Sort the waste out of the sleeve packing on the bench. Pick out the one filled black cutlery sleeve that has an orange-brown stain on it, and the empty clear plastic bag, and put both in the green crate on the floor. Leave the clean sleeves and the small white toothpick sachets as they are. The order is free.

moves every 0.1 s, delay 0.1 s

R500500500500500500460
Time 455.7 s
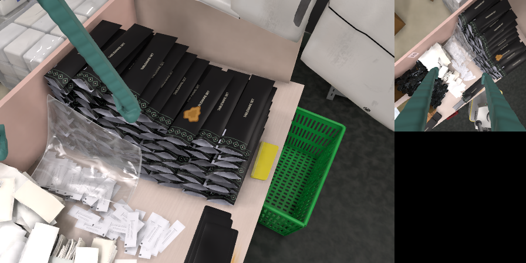C552 R446617340500600500593500536190e555542279

R506502504500502500460
R514504510500506500460
R524507517500510500500
R531510522500513500460
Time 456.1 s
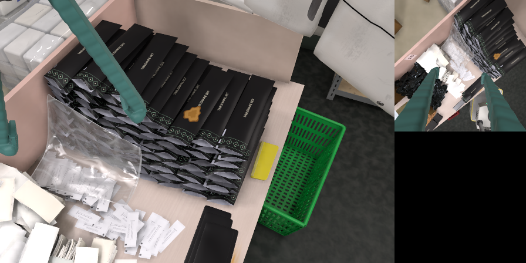C552 R450618343500600500595500530181e557541279

R537512526500515500460
R539513528501517500460
R541514529501517500460
R541513529501517500460
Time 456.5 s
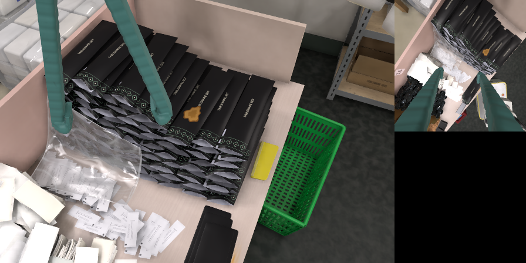C552 R465624354500600499600500508146e568537280

R540516528501517499460
R538521527501517499460
R533529524501517499464
R527536520501517499500
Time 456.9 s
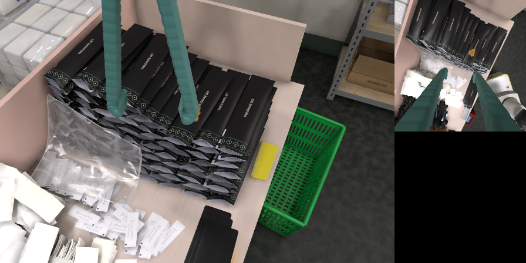C552 R481632365499600499599501484110e578533282

R519540513501516499500
R512541508501515499500
R506535504501512499500
R502527502501509499500
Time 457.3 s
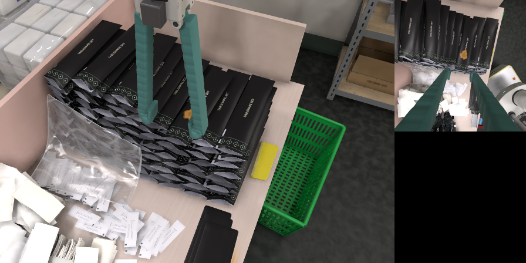C552 R488648370500600499592500462087e582532283

R500516500501506500500
hold
hold
hold
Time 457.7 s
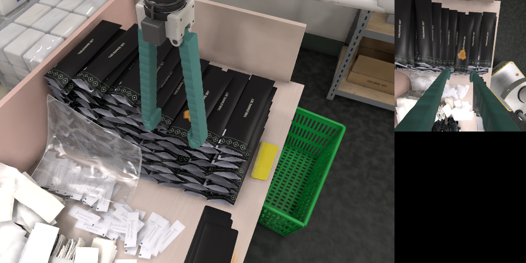C552 R488654370500600500589500455087e582532283

R500501500
R500507499
R499513499500500500497
R499516499
R499515499
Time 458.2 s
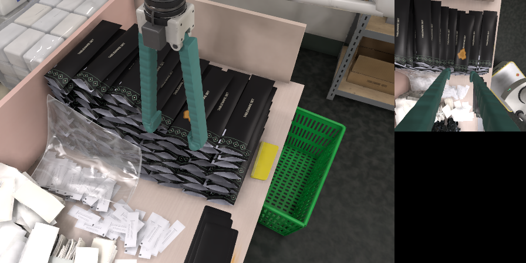C552 R488657370500600500589500455087e581533283

R500514499
R500514500
R500514500
R500513500
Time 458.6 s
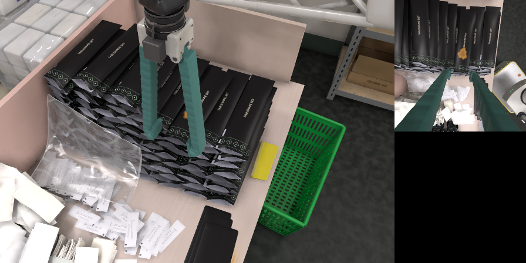C552 R488663370500600500589500455084e580533284

R500508500
hold
hold
R500499500500500500475
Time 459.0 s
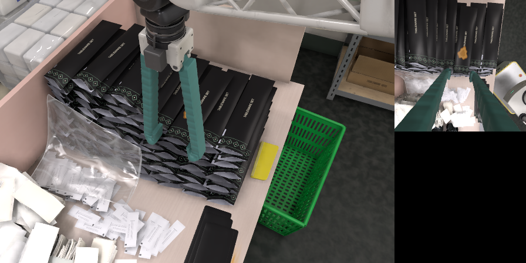C552 R488667370500600500589500455084e580533284

hold
hold
hold
hold
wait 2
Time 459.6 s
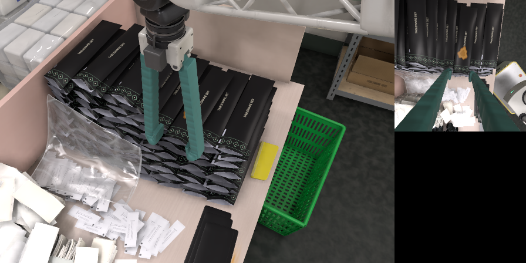C552 R488667370500600500589500455074e580533284

hold
hold
hold
R500500500500500500494
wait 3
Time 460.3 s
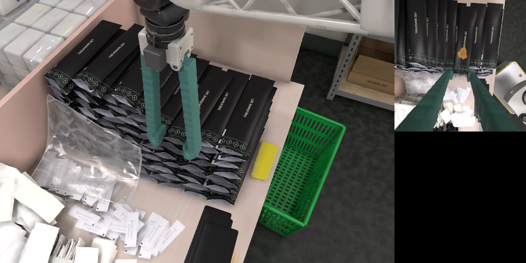C552 R488667370500600500589500455063e580533284

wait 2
R500499500
R500494500
R500487500
R501479500
R501475500
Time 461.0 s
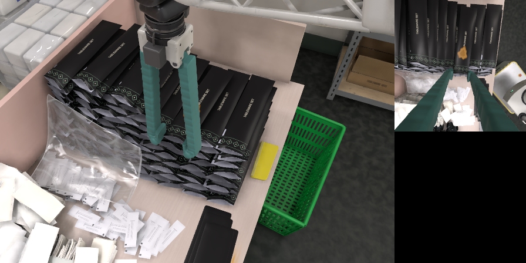C552 R488664370500600500589500455063e580533284

R501474500
R500478500
R500487500
hold
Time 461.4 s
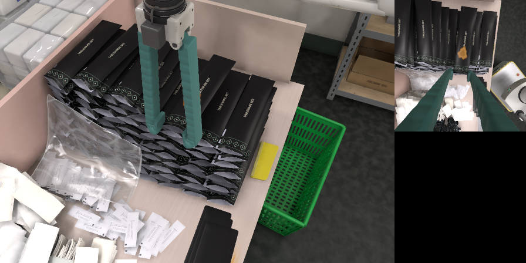C552 R488654370500600500589500455063e582532283

hold
hold
hold
R514499500
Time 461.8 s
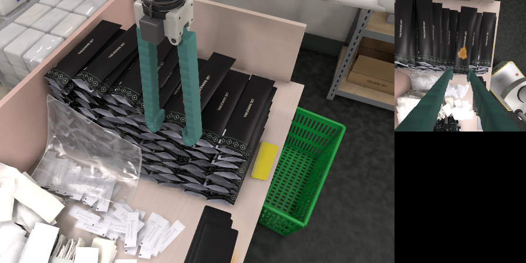C552 R488653370500600500589500455063e581532283

R530499500
R545498501
R553498500
R557498500
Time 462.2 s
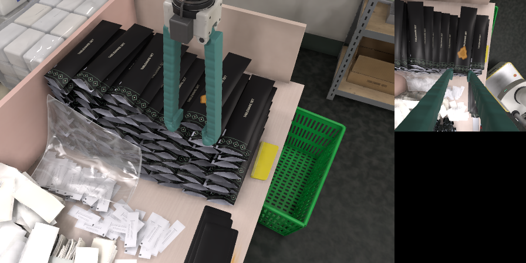C552 R501653370499600500589501455063e589529280

R558497500
R558498501
R557498501
R557498500
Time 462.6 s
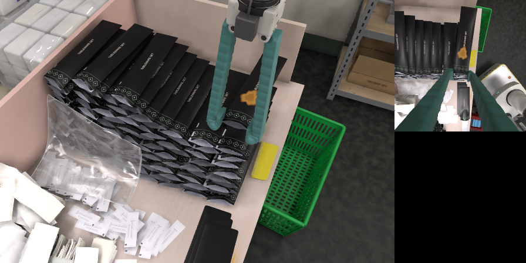C552 R525652370498600500589502455063e604524272

R558498500
R558498500
R558498501
R557498501
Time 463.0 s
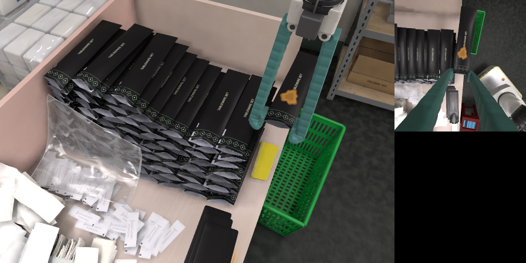C552 R549652370498600500589502455063e615521263

R557499501
R557501502
R557505504
R555511508
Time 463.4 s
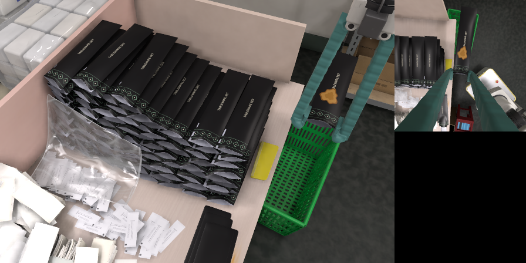C552 R573652371497600500589502455063e623520256

R553518511
R548526515
R543533519
R535539522
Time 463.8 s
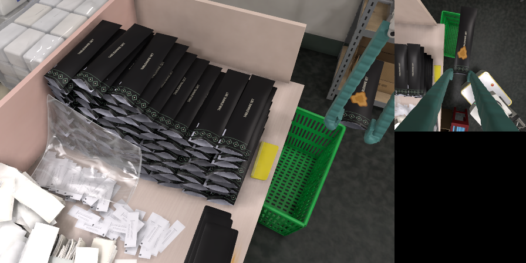C552 R594660376497600499589502455063e627519256

R528543524
R521547526
R517549527
R513550527
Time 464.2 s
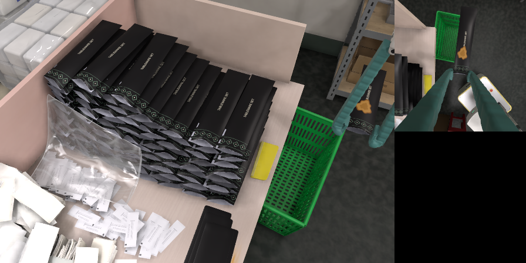C552 R605679385499600499589500455063e627521268

R512549527
R512550527
R511550526
R511550526
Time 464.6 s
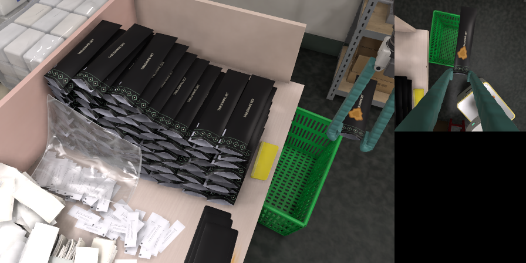C552 R610699397499600498589500455063e625526287

R512549527
R511549527
R510549526
R510550526
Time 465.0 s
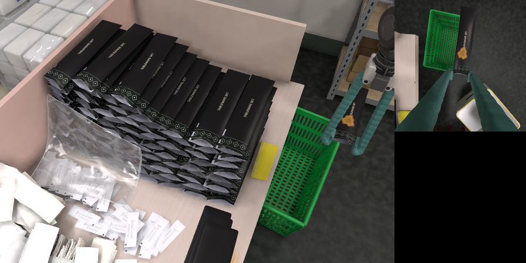C552 R615720408499600498589500455063e625533307

R510550527502498499500
R509550527502493500500
R508549527502488500500
R507549527502485500500
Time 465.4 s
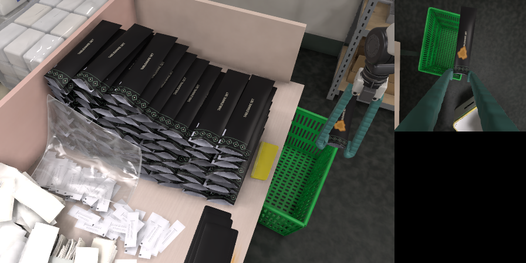C552 R619741419499600499592500461063e626543327

R506550527502484499500
R506550527502484499500
R506550527501485500500
R506549527501485500500
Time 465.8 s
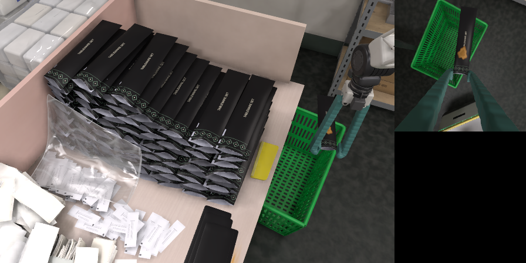C552 R622762430500600499599500483063e626557346

R506550527502484500500
R505550526502484500500
R505550526502484500500
R504550526502485500500
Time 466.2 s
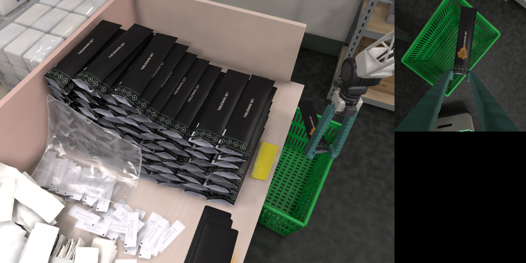C552 R624783441500600498600500506063e627573364

R503551524502485500500
R502553522502486500500
R502553521502488500500
R501553519502492500500
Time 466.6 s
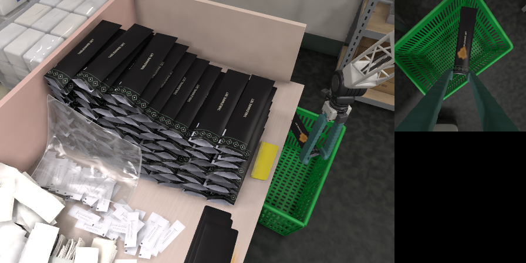C552 R625805451500600498596501527063e628591379

R499554517
R498555516
R497555514
R496554513
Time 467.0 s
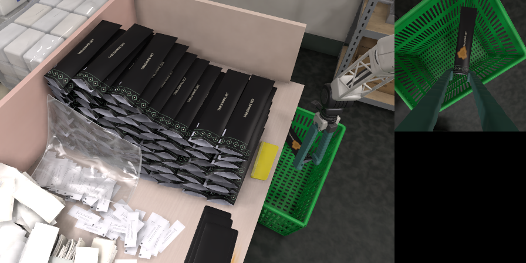C552 R625828458500600498595501532063e627610391

R496555512
R495556511
R495556512
R495554512
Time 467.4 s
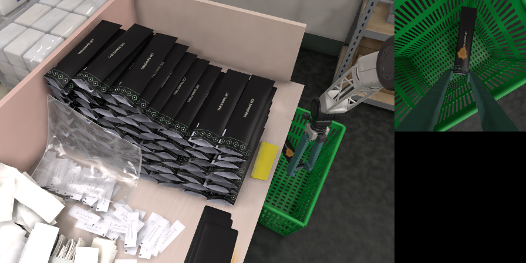C552 R623851463500600498595501532063e626631401

R496551510
R496544507
R497537505
R499530503
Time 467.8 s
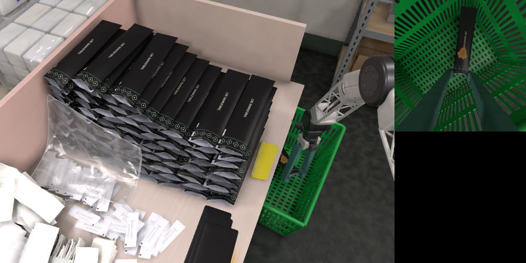C552 R621871467500600499595501532063e624651407

R500528501501500500520
R500524501
R499521500
R499512500
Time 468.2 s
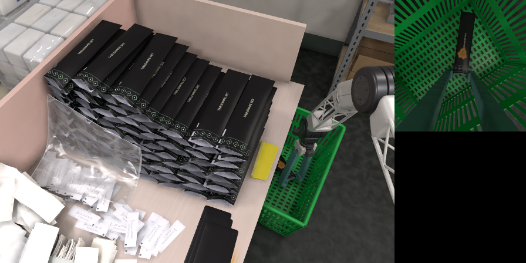C552 R621883468500600499595500532069e624662410

R500504501
hold
hold
hold
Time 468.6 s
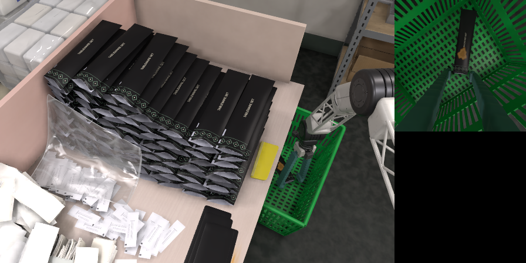C552 R621885468500600499595500532083e624665410

R500487500
R500472499
R500456499
R502449495
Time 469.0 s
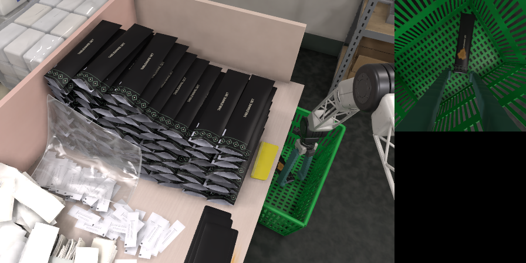C552 R621877468500600500595500532083e624659409

R503440492
R505435489
R506433487
R506433486
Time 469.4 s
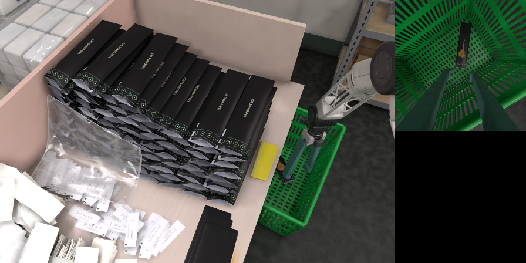C552 R623852464500600501595500532083e625637403

R505434485
R505434484
R503435482
R501436480
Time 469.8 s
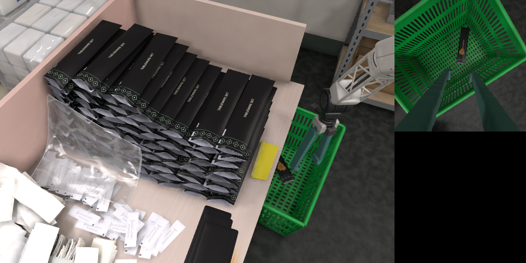C552 R625825458500600502595500532083e627612392

R498437476498503500500
R496437474498505500500
R493438472498506500500
R491440469498507500500
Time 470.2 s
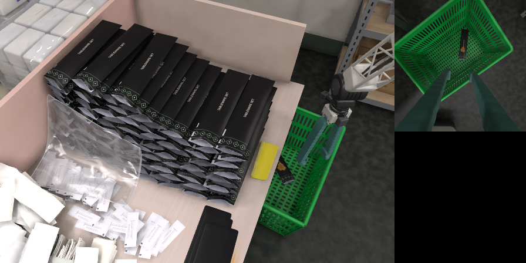C552 R624798447500600502596500527083e627588377

R489442467498508500500
R487443466498508500500
R486443466498508500500
R486443466498508500500
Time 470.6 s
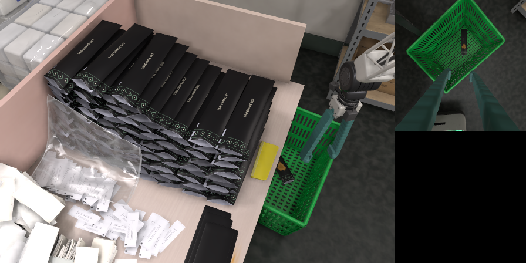C552 R619774434500600502599500517083e625567358

R487443465497508500500
R486443465498508501500
R486443465498508501500
R487443465498508500500
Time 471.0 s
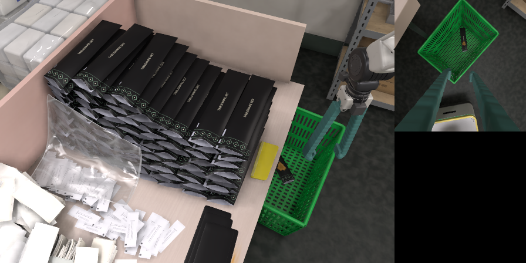C552 R613750419500600502600500505083e622550336

R486444466498507500500
R486444465498507501500
R487443465498508501500
R486443465497508500500
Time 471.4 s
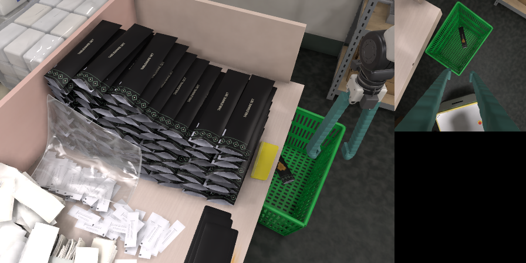C552 R608727404500600502600500494083e622536312

R486443465497508500500
R486444466498508501500
R487443466498508501500
R487443466498507500500
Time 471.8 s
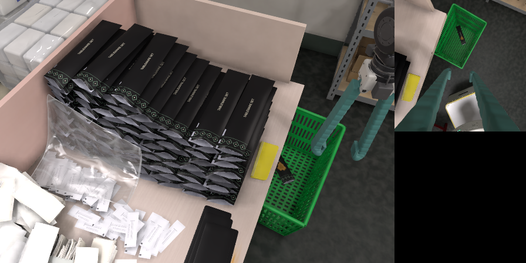C552 R602703390500600502598500483083e623526287

R486443465498507500500
R486443465498508501500
R485444466498508501500
R483444467498508501500
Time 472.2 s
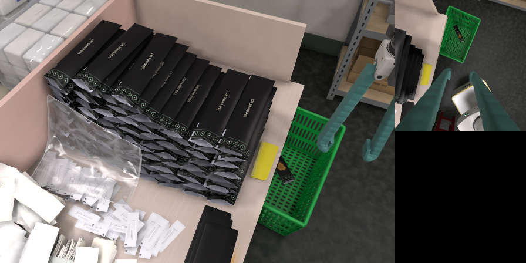C552 R597679375500600502596500472083e625520263

R476446469498508501500
R469448472498507501500
R458454477498501501500
R449461483498495501500
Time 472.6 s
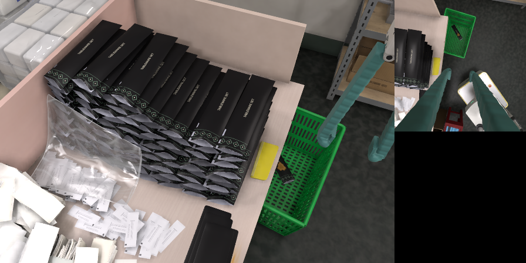C552 R586657362501600502593500462083e629518245

R440472492497488502500
R435481499497484503500
R432491505497481504500
R431496508498480504500
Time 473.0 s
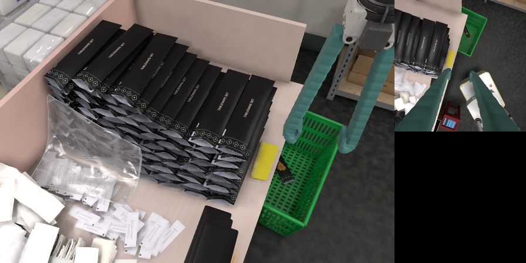C552 R562646359500600500598500479083e626519247

R430500511498480504500
R430500511499480504500
R430501512499480504500
R431501512499480504500
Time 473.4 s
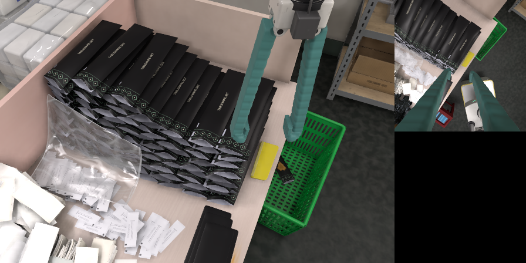C552 R534646362499600499600501508083e614521261

R431502513499481504500
R430501512499481504500
R430501511499480504500
R430503510499480504500
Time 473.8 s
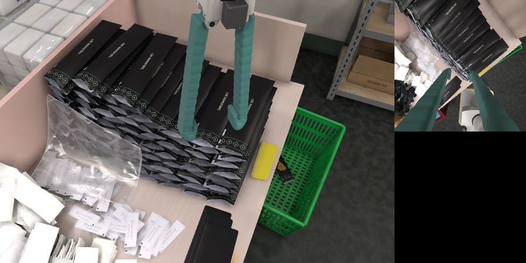C552 R506645367497600496594504534083e597526275

R430504507499480504500
R430507502499481504500
R432509495499481504500
R433512489500481504500
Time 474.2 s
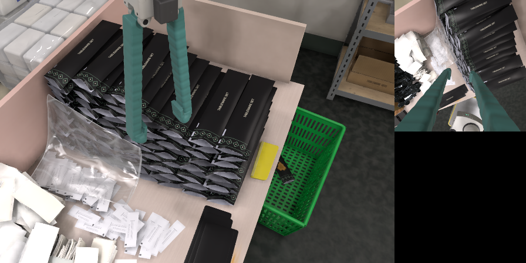C552 R477647368496600494580507559083e578535287

R435517485500480504500
R439522482499481504500
R449532484499485503500
R460541487499490503500
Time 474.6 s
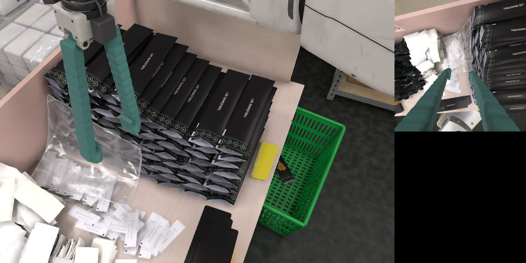C552 R451655362496600492561509579083e560544292

R473549492
R484552496
R492552498500500502500
R495548499
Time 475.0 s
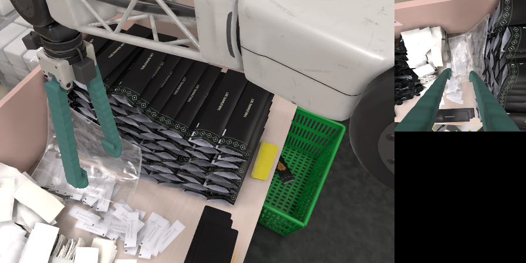C552 R441675358495599491556510582083e550550294

R497539499
R498528499
R499514500
hold
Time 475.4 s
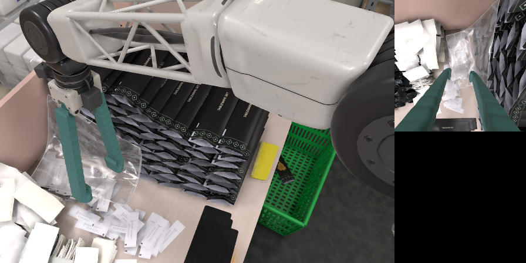C552 R440690358494599491556511582083e548552296

hold
hold
hold
hold
R500502500
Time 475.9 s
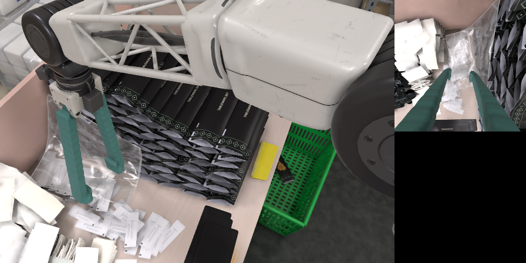C552 R440690358494599491556511582083e548552296

R500504500
R501506500
R501506501
R500506501
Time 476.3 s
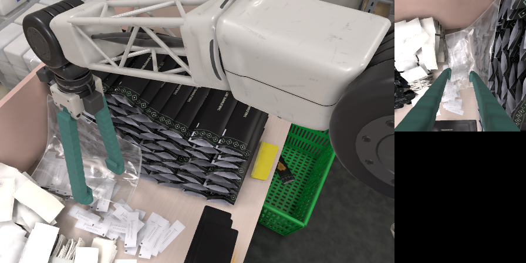C552 R440692358494599491556511582083e547552296

R500506501
R500505500
R501505500
R501506500
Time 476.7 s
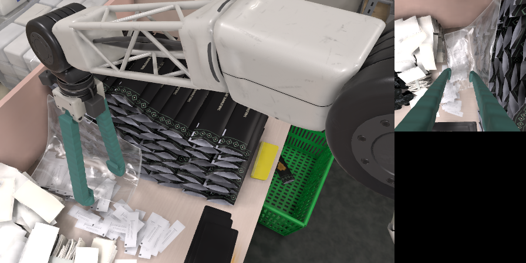C552 R440694359494599491556511582083e547553296

R501506500
R500506500
R500505500
R500505500
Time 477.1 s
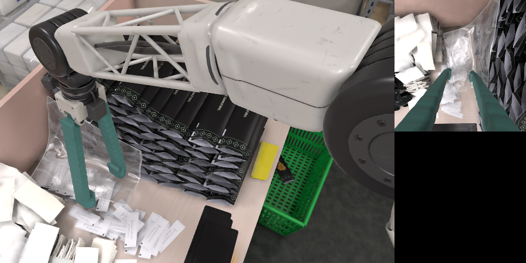C552 R440697358494599491556511582083e546553297

R500505500
R500507500
R500499500
hold
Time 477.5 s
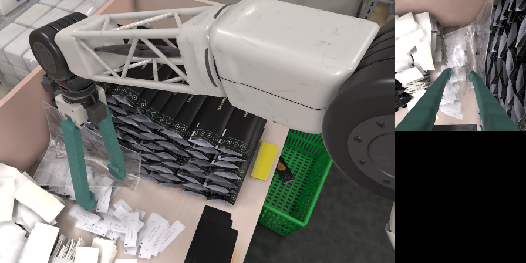C552 R440698358494599492556510582083e546553297

hold
hold
hold
hold
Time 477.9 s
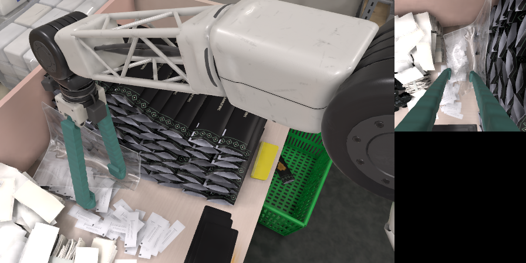C552 R440698358494599491556511582083e546553297

R500500501500500500509
hold
R500501500
hold
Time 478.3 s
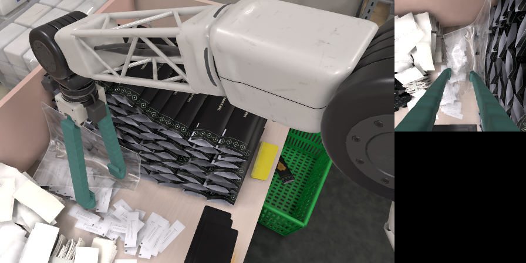C552 R440698358494599491556511582084e546553297

hold
hold
R501501500500500500509
R500501499
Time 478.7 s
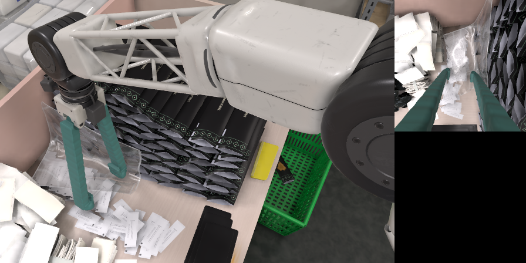C552 R440698358494599492556510582091e546553297

R499502498500500499514
R499502498
R499502498500500500500
R499501498500500500500
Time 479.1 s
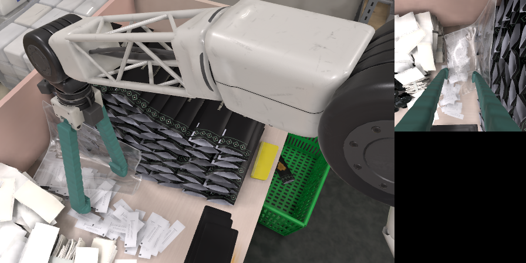C552 R439698357495600492556509583109e545553296

R499499498
R499494499500500500500
R500485500
R500477500
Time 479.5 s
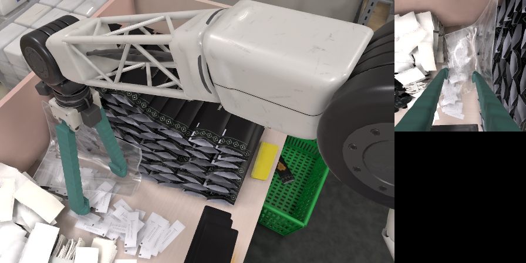C552 R439697357495600493556508583109e545553295

R501477500
R501486499
R500496500
hold
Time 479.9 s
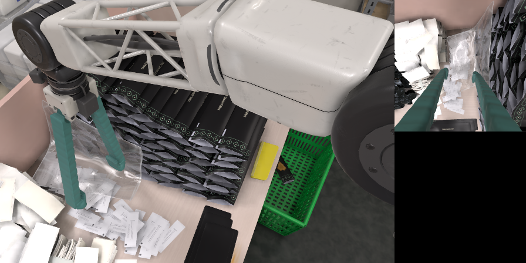C552 R439689357495600493556508583109e547551294

hold
R501496500499508502460
R503492499498517505460
R506489499498525509460
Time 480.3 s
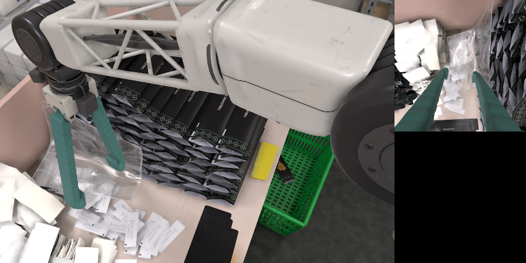C552 R439689357494600493559509580109e548551294

R509491498498531511500
R514491497497535512500
R519492495497537513460
R523494494497537513460
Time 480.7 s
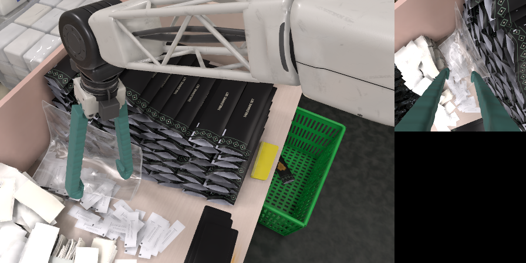C552 R442686356477597495585522549094e563541288

R527497493497537512465
R528502493496536512500
R527504492496534511500
R524506494497528509500
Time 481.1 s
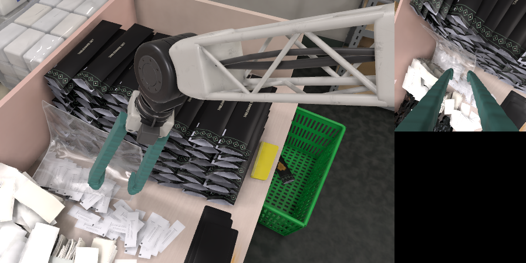C552 R453685353459591508591541498058e585529274

R518508495498522506500
R512508497499515503500
R506507498499508501500
R503504499499503500500
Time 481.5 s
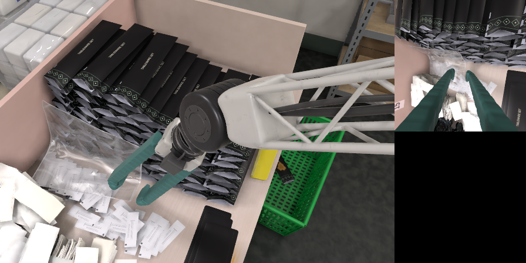C552 R461688351454586520580550467050e594525265

hold
hold
R500500500500500500500
hold
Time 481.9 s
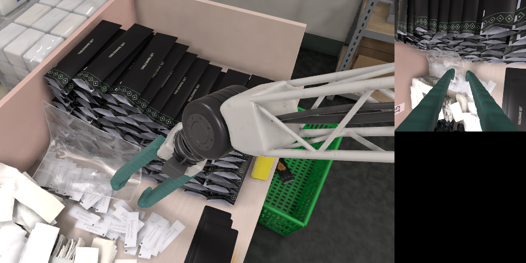C552 R461689351454587520579550465050e594525265

hold
R499501501
R498503501
R498505501
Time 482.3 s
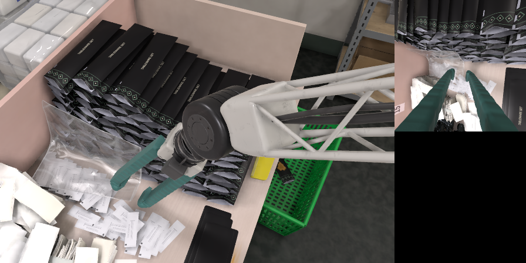C552 R461689351454586520579550465050e594525265

R498505501
R498505501
R498505501
R498505501
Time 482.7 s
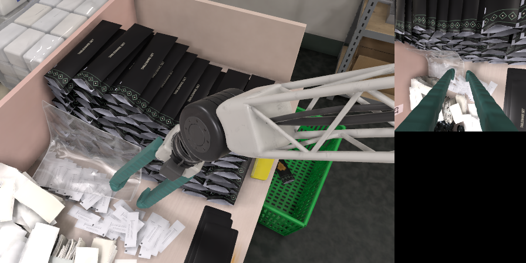C552 R460691351454587520579550465050e592525266

R498505501
R499506500
R499506500
R499506500
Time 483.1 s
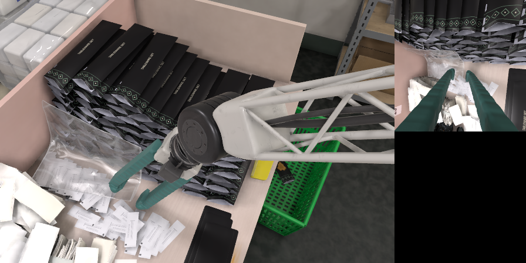C552 R460693352454587520579550465050e591526267

R500506500
R501506500
R500500500
hold
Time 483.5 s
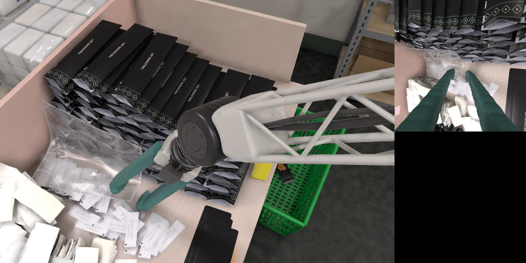C552 R459695352454586520579550465049e590526268

hold
hold
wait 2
R496499502
R491499504500500500486
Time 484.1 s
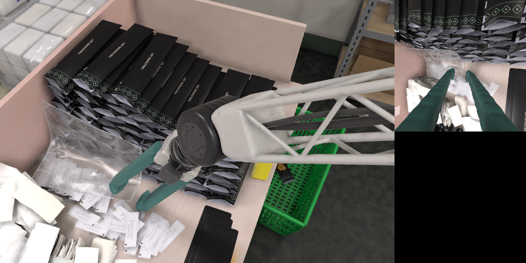C552 R459695352454587520579550465050e590526268

R489500505
R491500504500500500470
R496500502
R501502500500500500467
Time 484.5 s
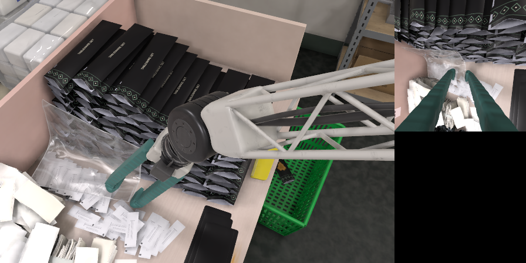C552 R456695353455587520579550464041e587527270

R505503498
R507504497500500501477
R508504497
R508504497500500500500
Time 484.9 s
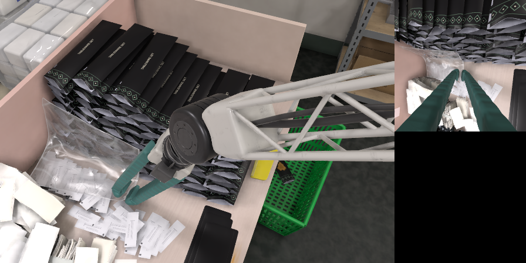C552 R457696353454587520579550465005e588527270

R505503498
R503502498
R502501499
hold
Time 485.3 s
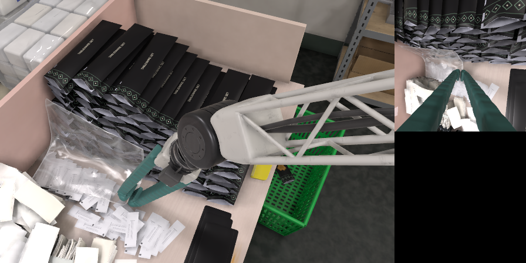C552 R459697352454586520579550465001e589527269

hold
hold
R500500500
hold
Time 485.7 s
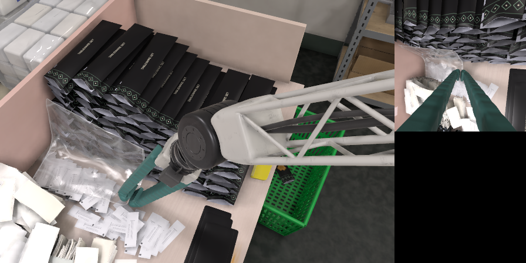C552 R460697352454587520579550465001e589527269

hold
R497490502
R494480504
R490467507
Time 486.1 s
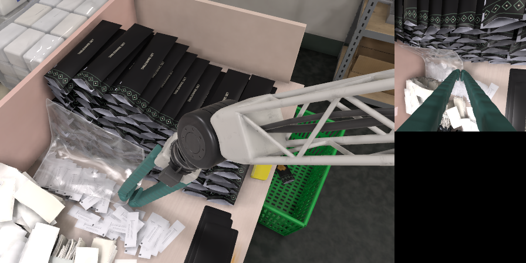C552 R459696352454587520579550465001e589527269

R486459509
R481453512
R477452515
R475453517
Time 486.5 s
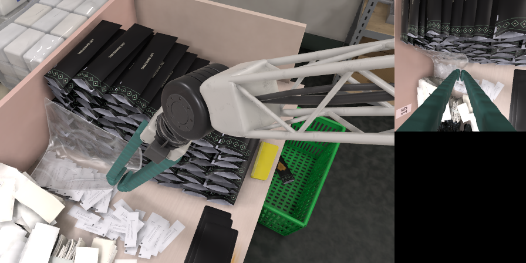C552 R453680356455587520579550464001e591526267

R473454518
R471456518
R469456519
R468457519
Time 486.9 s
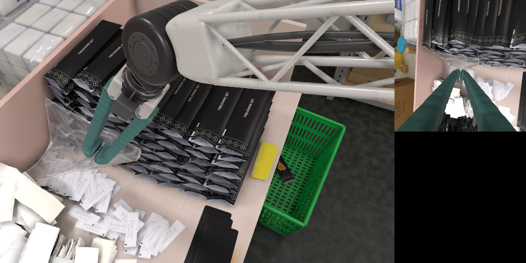C552 R442661363455587520580549464001e587527269

R468458520
R466459520
R466460520
R466460520
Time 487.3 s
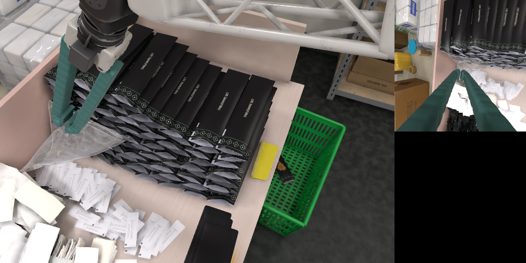C552 R429643371456587519580549464001e579531275

R469458519
R475453516
R484450513
R496447508
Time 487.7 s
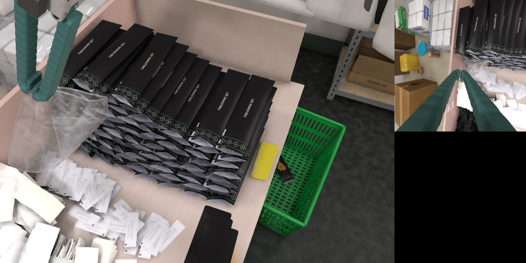C552 R417625378456588519580548464001e568537282

R504448504
R507455502
R506467501
R504482501
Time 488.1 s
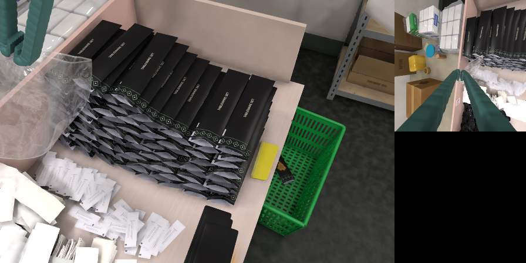C552 R417604381455587520579549464001e566539285

hold
hold
hold
hold
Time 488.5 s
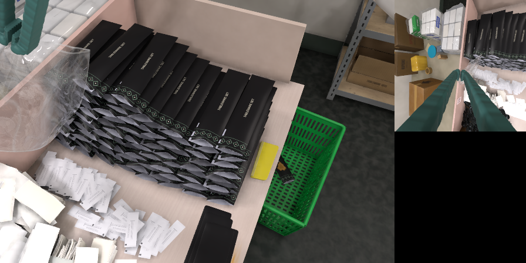C552 R418600381454587520579550464001e566539285

hold
hold
hold
hold
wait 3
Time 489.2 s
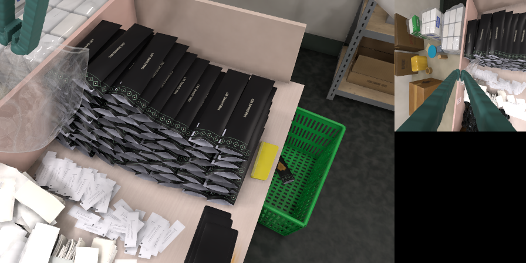C552 R418600381454587520579550464001e566538285

hold
hold
hold
hold
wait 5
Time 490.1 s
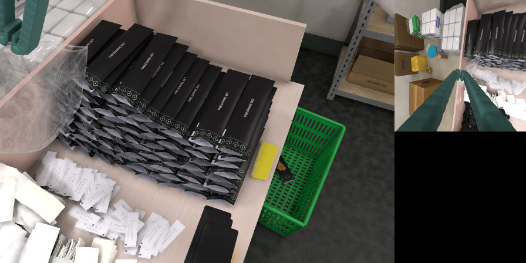C552 R418600381454587520579550464001e566538285

hold
hold
hold
hold
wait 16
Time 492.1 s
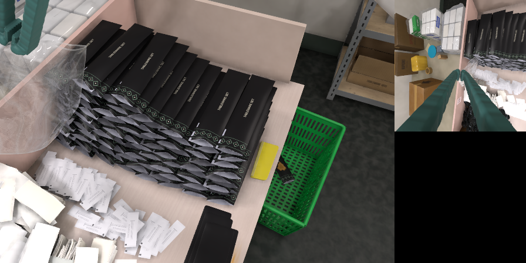C552 R418600381454587520579550464001e566538285

hold
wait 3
R511497494500500498500
R524494487499500496500
R538490480498500495500
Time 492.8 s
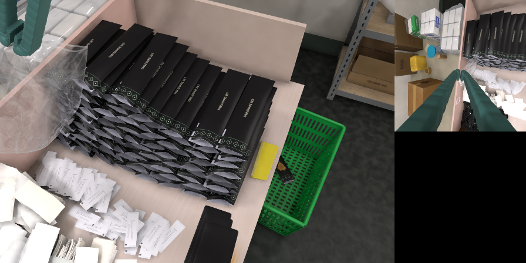C552 R420599379456587520580549464001e567538284

R547490477496500493500
R556488472495500491500
R562487469495500489500
R568486467495500488500
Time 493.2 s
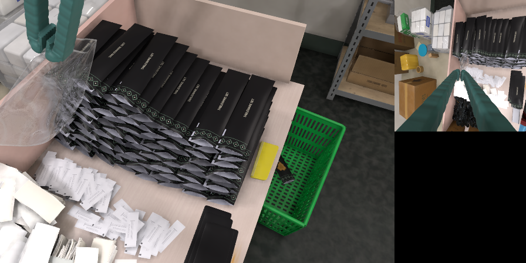C552 R441595369464592516584540462001e576533278

R569488469495500488500
R571491473495500489500
R572492476495500491500
R573494478496500492500
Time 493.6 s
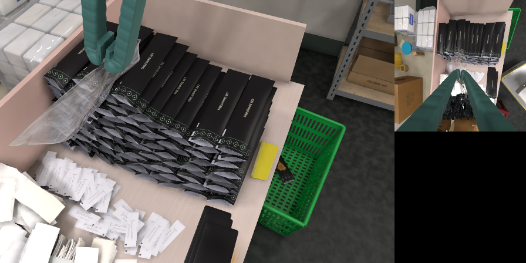C552 R469590357476596511588527461001e589527270

R574496480496500492500
R574497481497500491500
R574498482497500491500
R574498482497500492500
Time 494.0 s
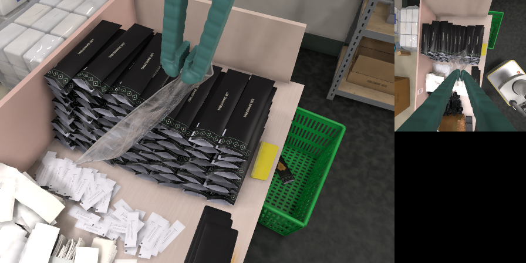C552 R500589348484598507590518460001e606522259

R575498484496500492500
R575499486497500492500
R575501491497500491500
R575504499497500491500
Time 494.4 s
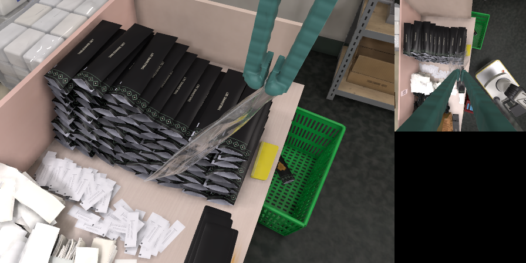C552 R530589342491600503591510459001e621519248

R573509509497500492500
R569513519498500493500
R563516528
R556519537
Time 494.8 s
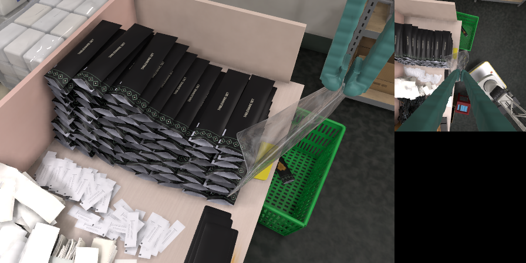C552 R559593347497600499591502459001e629518242

R552521544
R546524552
R544526556
R542528558
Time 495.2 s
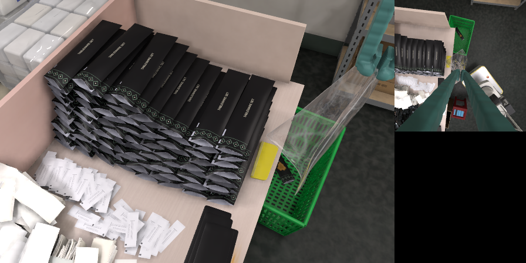C552 R580601365497600498591502459001e628519247

R542528559
R541527559
R541527559
R540529560
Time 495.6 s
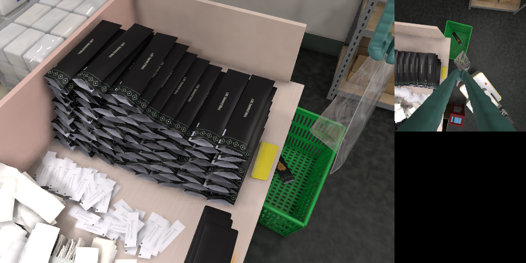C552 R597613388498600498591501459001e626520263

R539532560
R536535559
R532538558
R527543559
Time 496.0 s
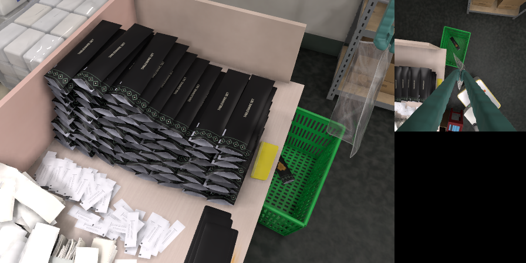C552 R612626412498600498591501459001e627525283

R523547558502501498500
R518551556502502499500
R513553554502503499500
R509557551502503499500
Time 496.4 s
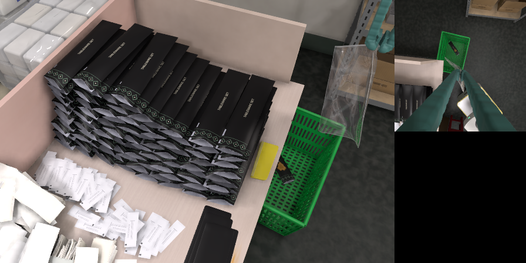C552 R621645435499600498591500458001e629533306

R504559549
R501560548503502499500
R499561548503503499500
R499562547502503500500
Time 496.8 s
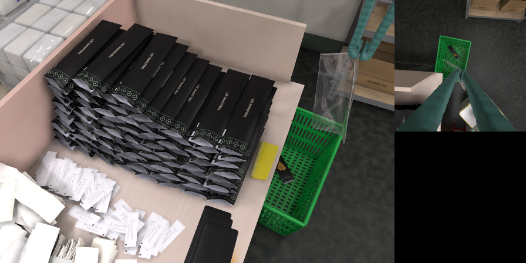C552 R623669454500600498589500454001e629543327

R499563547502503500500
R499563545
R498564542502502500500
R498567538502503500500
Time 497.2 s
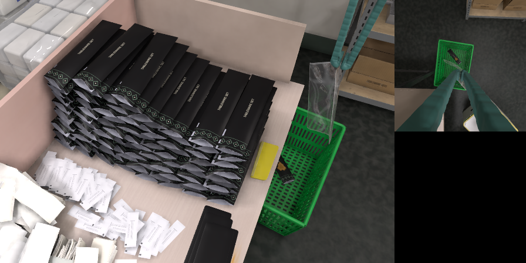C552 R622695473500600498587499451001e628558347

R498570534
R498571529502502500500
R498573525
R498574520
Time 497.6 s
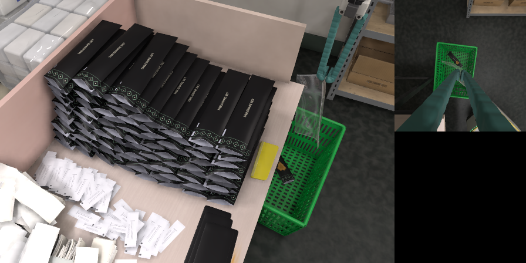C552 R622723485500600498586499448001e627574364

R498575515
R498575509
R498575505
R498575503
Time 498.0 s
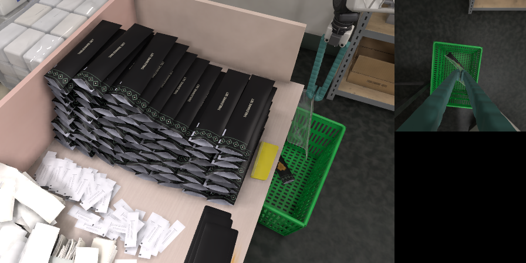C552 R621754491500600498586499448001e626589377

R498575502502500500500
R498575501
R498574500
R499574501
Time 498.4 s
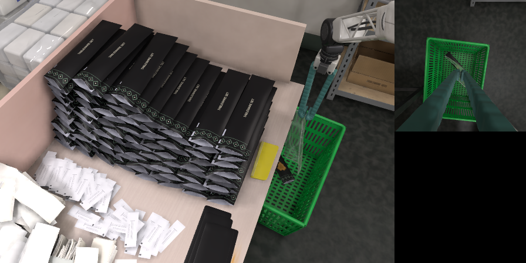C552 R620786492500600499586500448001e625603387

R499573501
R499570501
R499564500
R500558500
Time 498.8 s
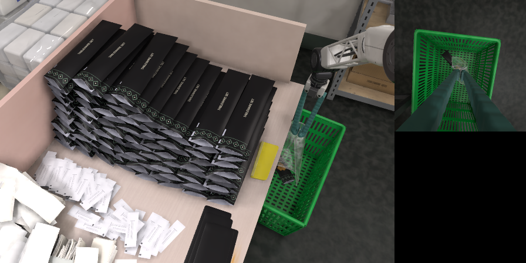C552 R620816492500600499586500448001e625622397

R501556500
R501556500
R501556499
R501554499
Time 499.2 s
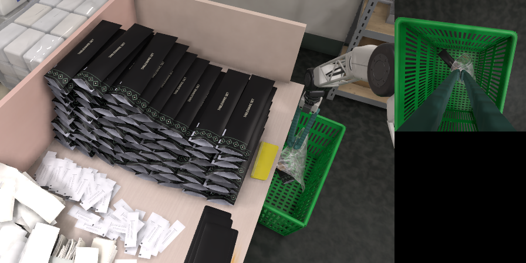C552 R620840492500600499586500448001e624639403

R502551500
R501543499
R501533499
R500519501
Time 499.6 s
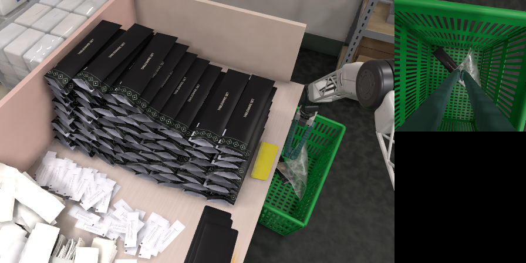C552 R620860491500600499586500448001e624655408

hold
R500500500
hold
hold
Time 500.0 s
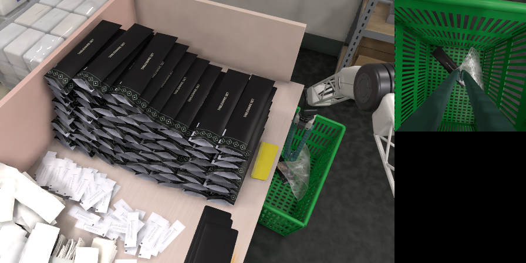C552 R620863491500600500586500448001e624659409

hold
hold
hold
hold
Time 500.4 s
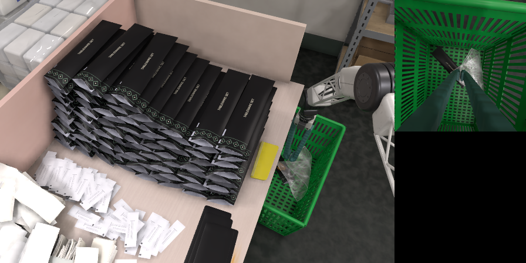C552 R620863491500600500586500448001e624659409

hold
hold
R500500500500500500540
R500500500500500500540
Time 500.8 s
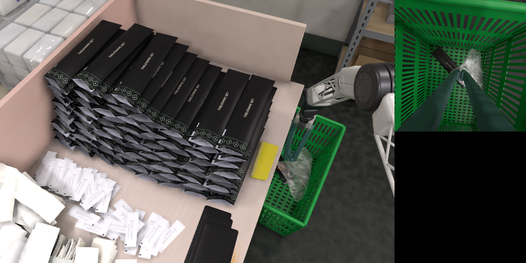C552 R620863491500600500586500448001e624659409

R500500500500500500540
R500500500500500500540
R500500500500500500540
R500500500500500500540
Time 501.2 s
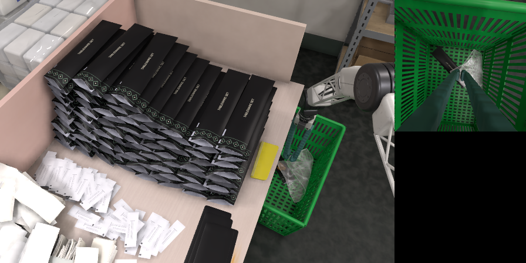C552 R620863491500600500586500448007e624659409

R500499500500500500540
R500499500500500500540
hold
R500500500
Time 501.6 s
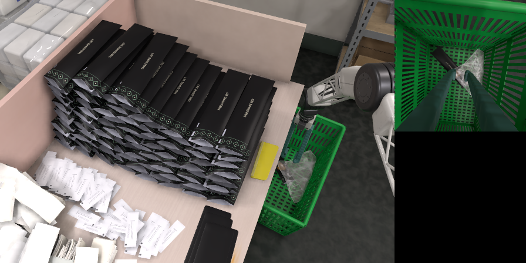C552 R620863491500600500586500448043e625659409

hold
hold
R500497500
R500488500
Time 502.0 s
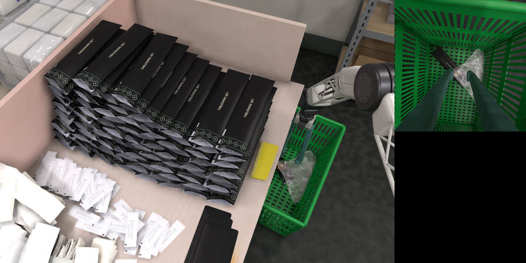C552 R620863491500600500586500448060e625659409

R500476500500500500506
R500463500
R500454499500500500510
R501447500
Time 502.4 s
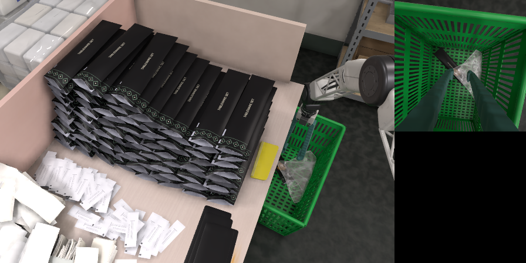C552 R620852491500600501586501448063e625651407

R502444499
R503443499
R503442498
R504443498
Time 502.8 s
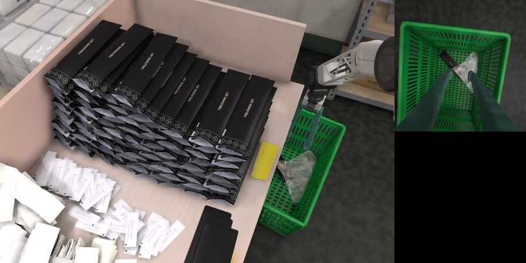C552 R621828491500600502586501448070e625632401

R504443498
R504443498
R504443499
R504443498
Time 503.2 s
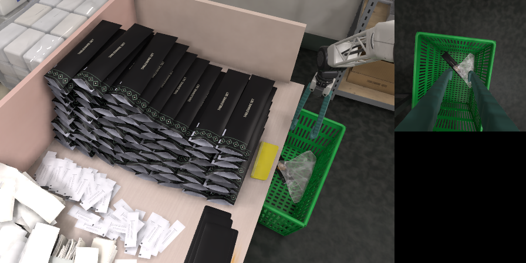C552 R623805490500600501586501448070e627615394

R504444498
R504447499
R503453499
R502464499
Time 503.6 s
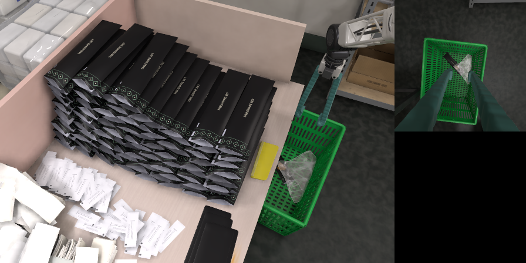C552 R625782490500600501586501448070e628601386

R502475499
R501489499
hold
hold
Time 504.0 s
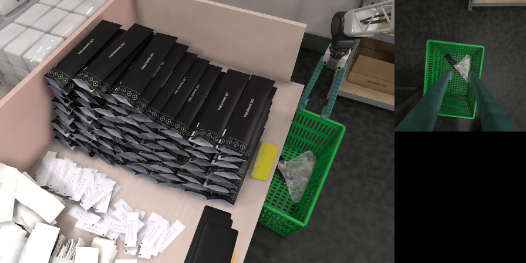C552 R625773489500600501586501448070e628595382

R500500500
hold
hold
hold
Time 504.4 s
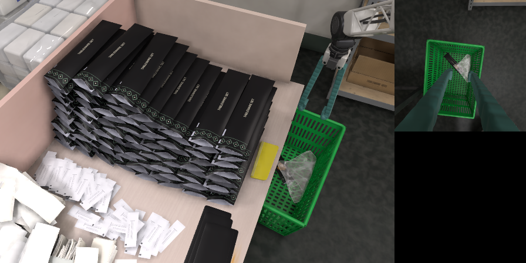C552 R625773489500600500586500448070e628596382

hold
hold
hold
hold
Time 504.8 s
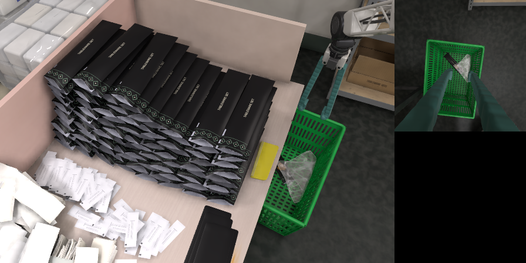C552 R625773489500600500586500448070e628596382

done
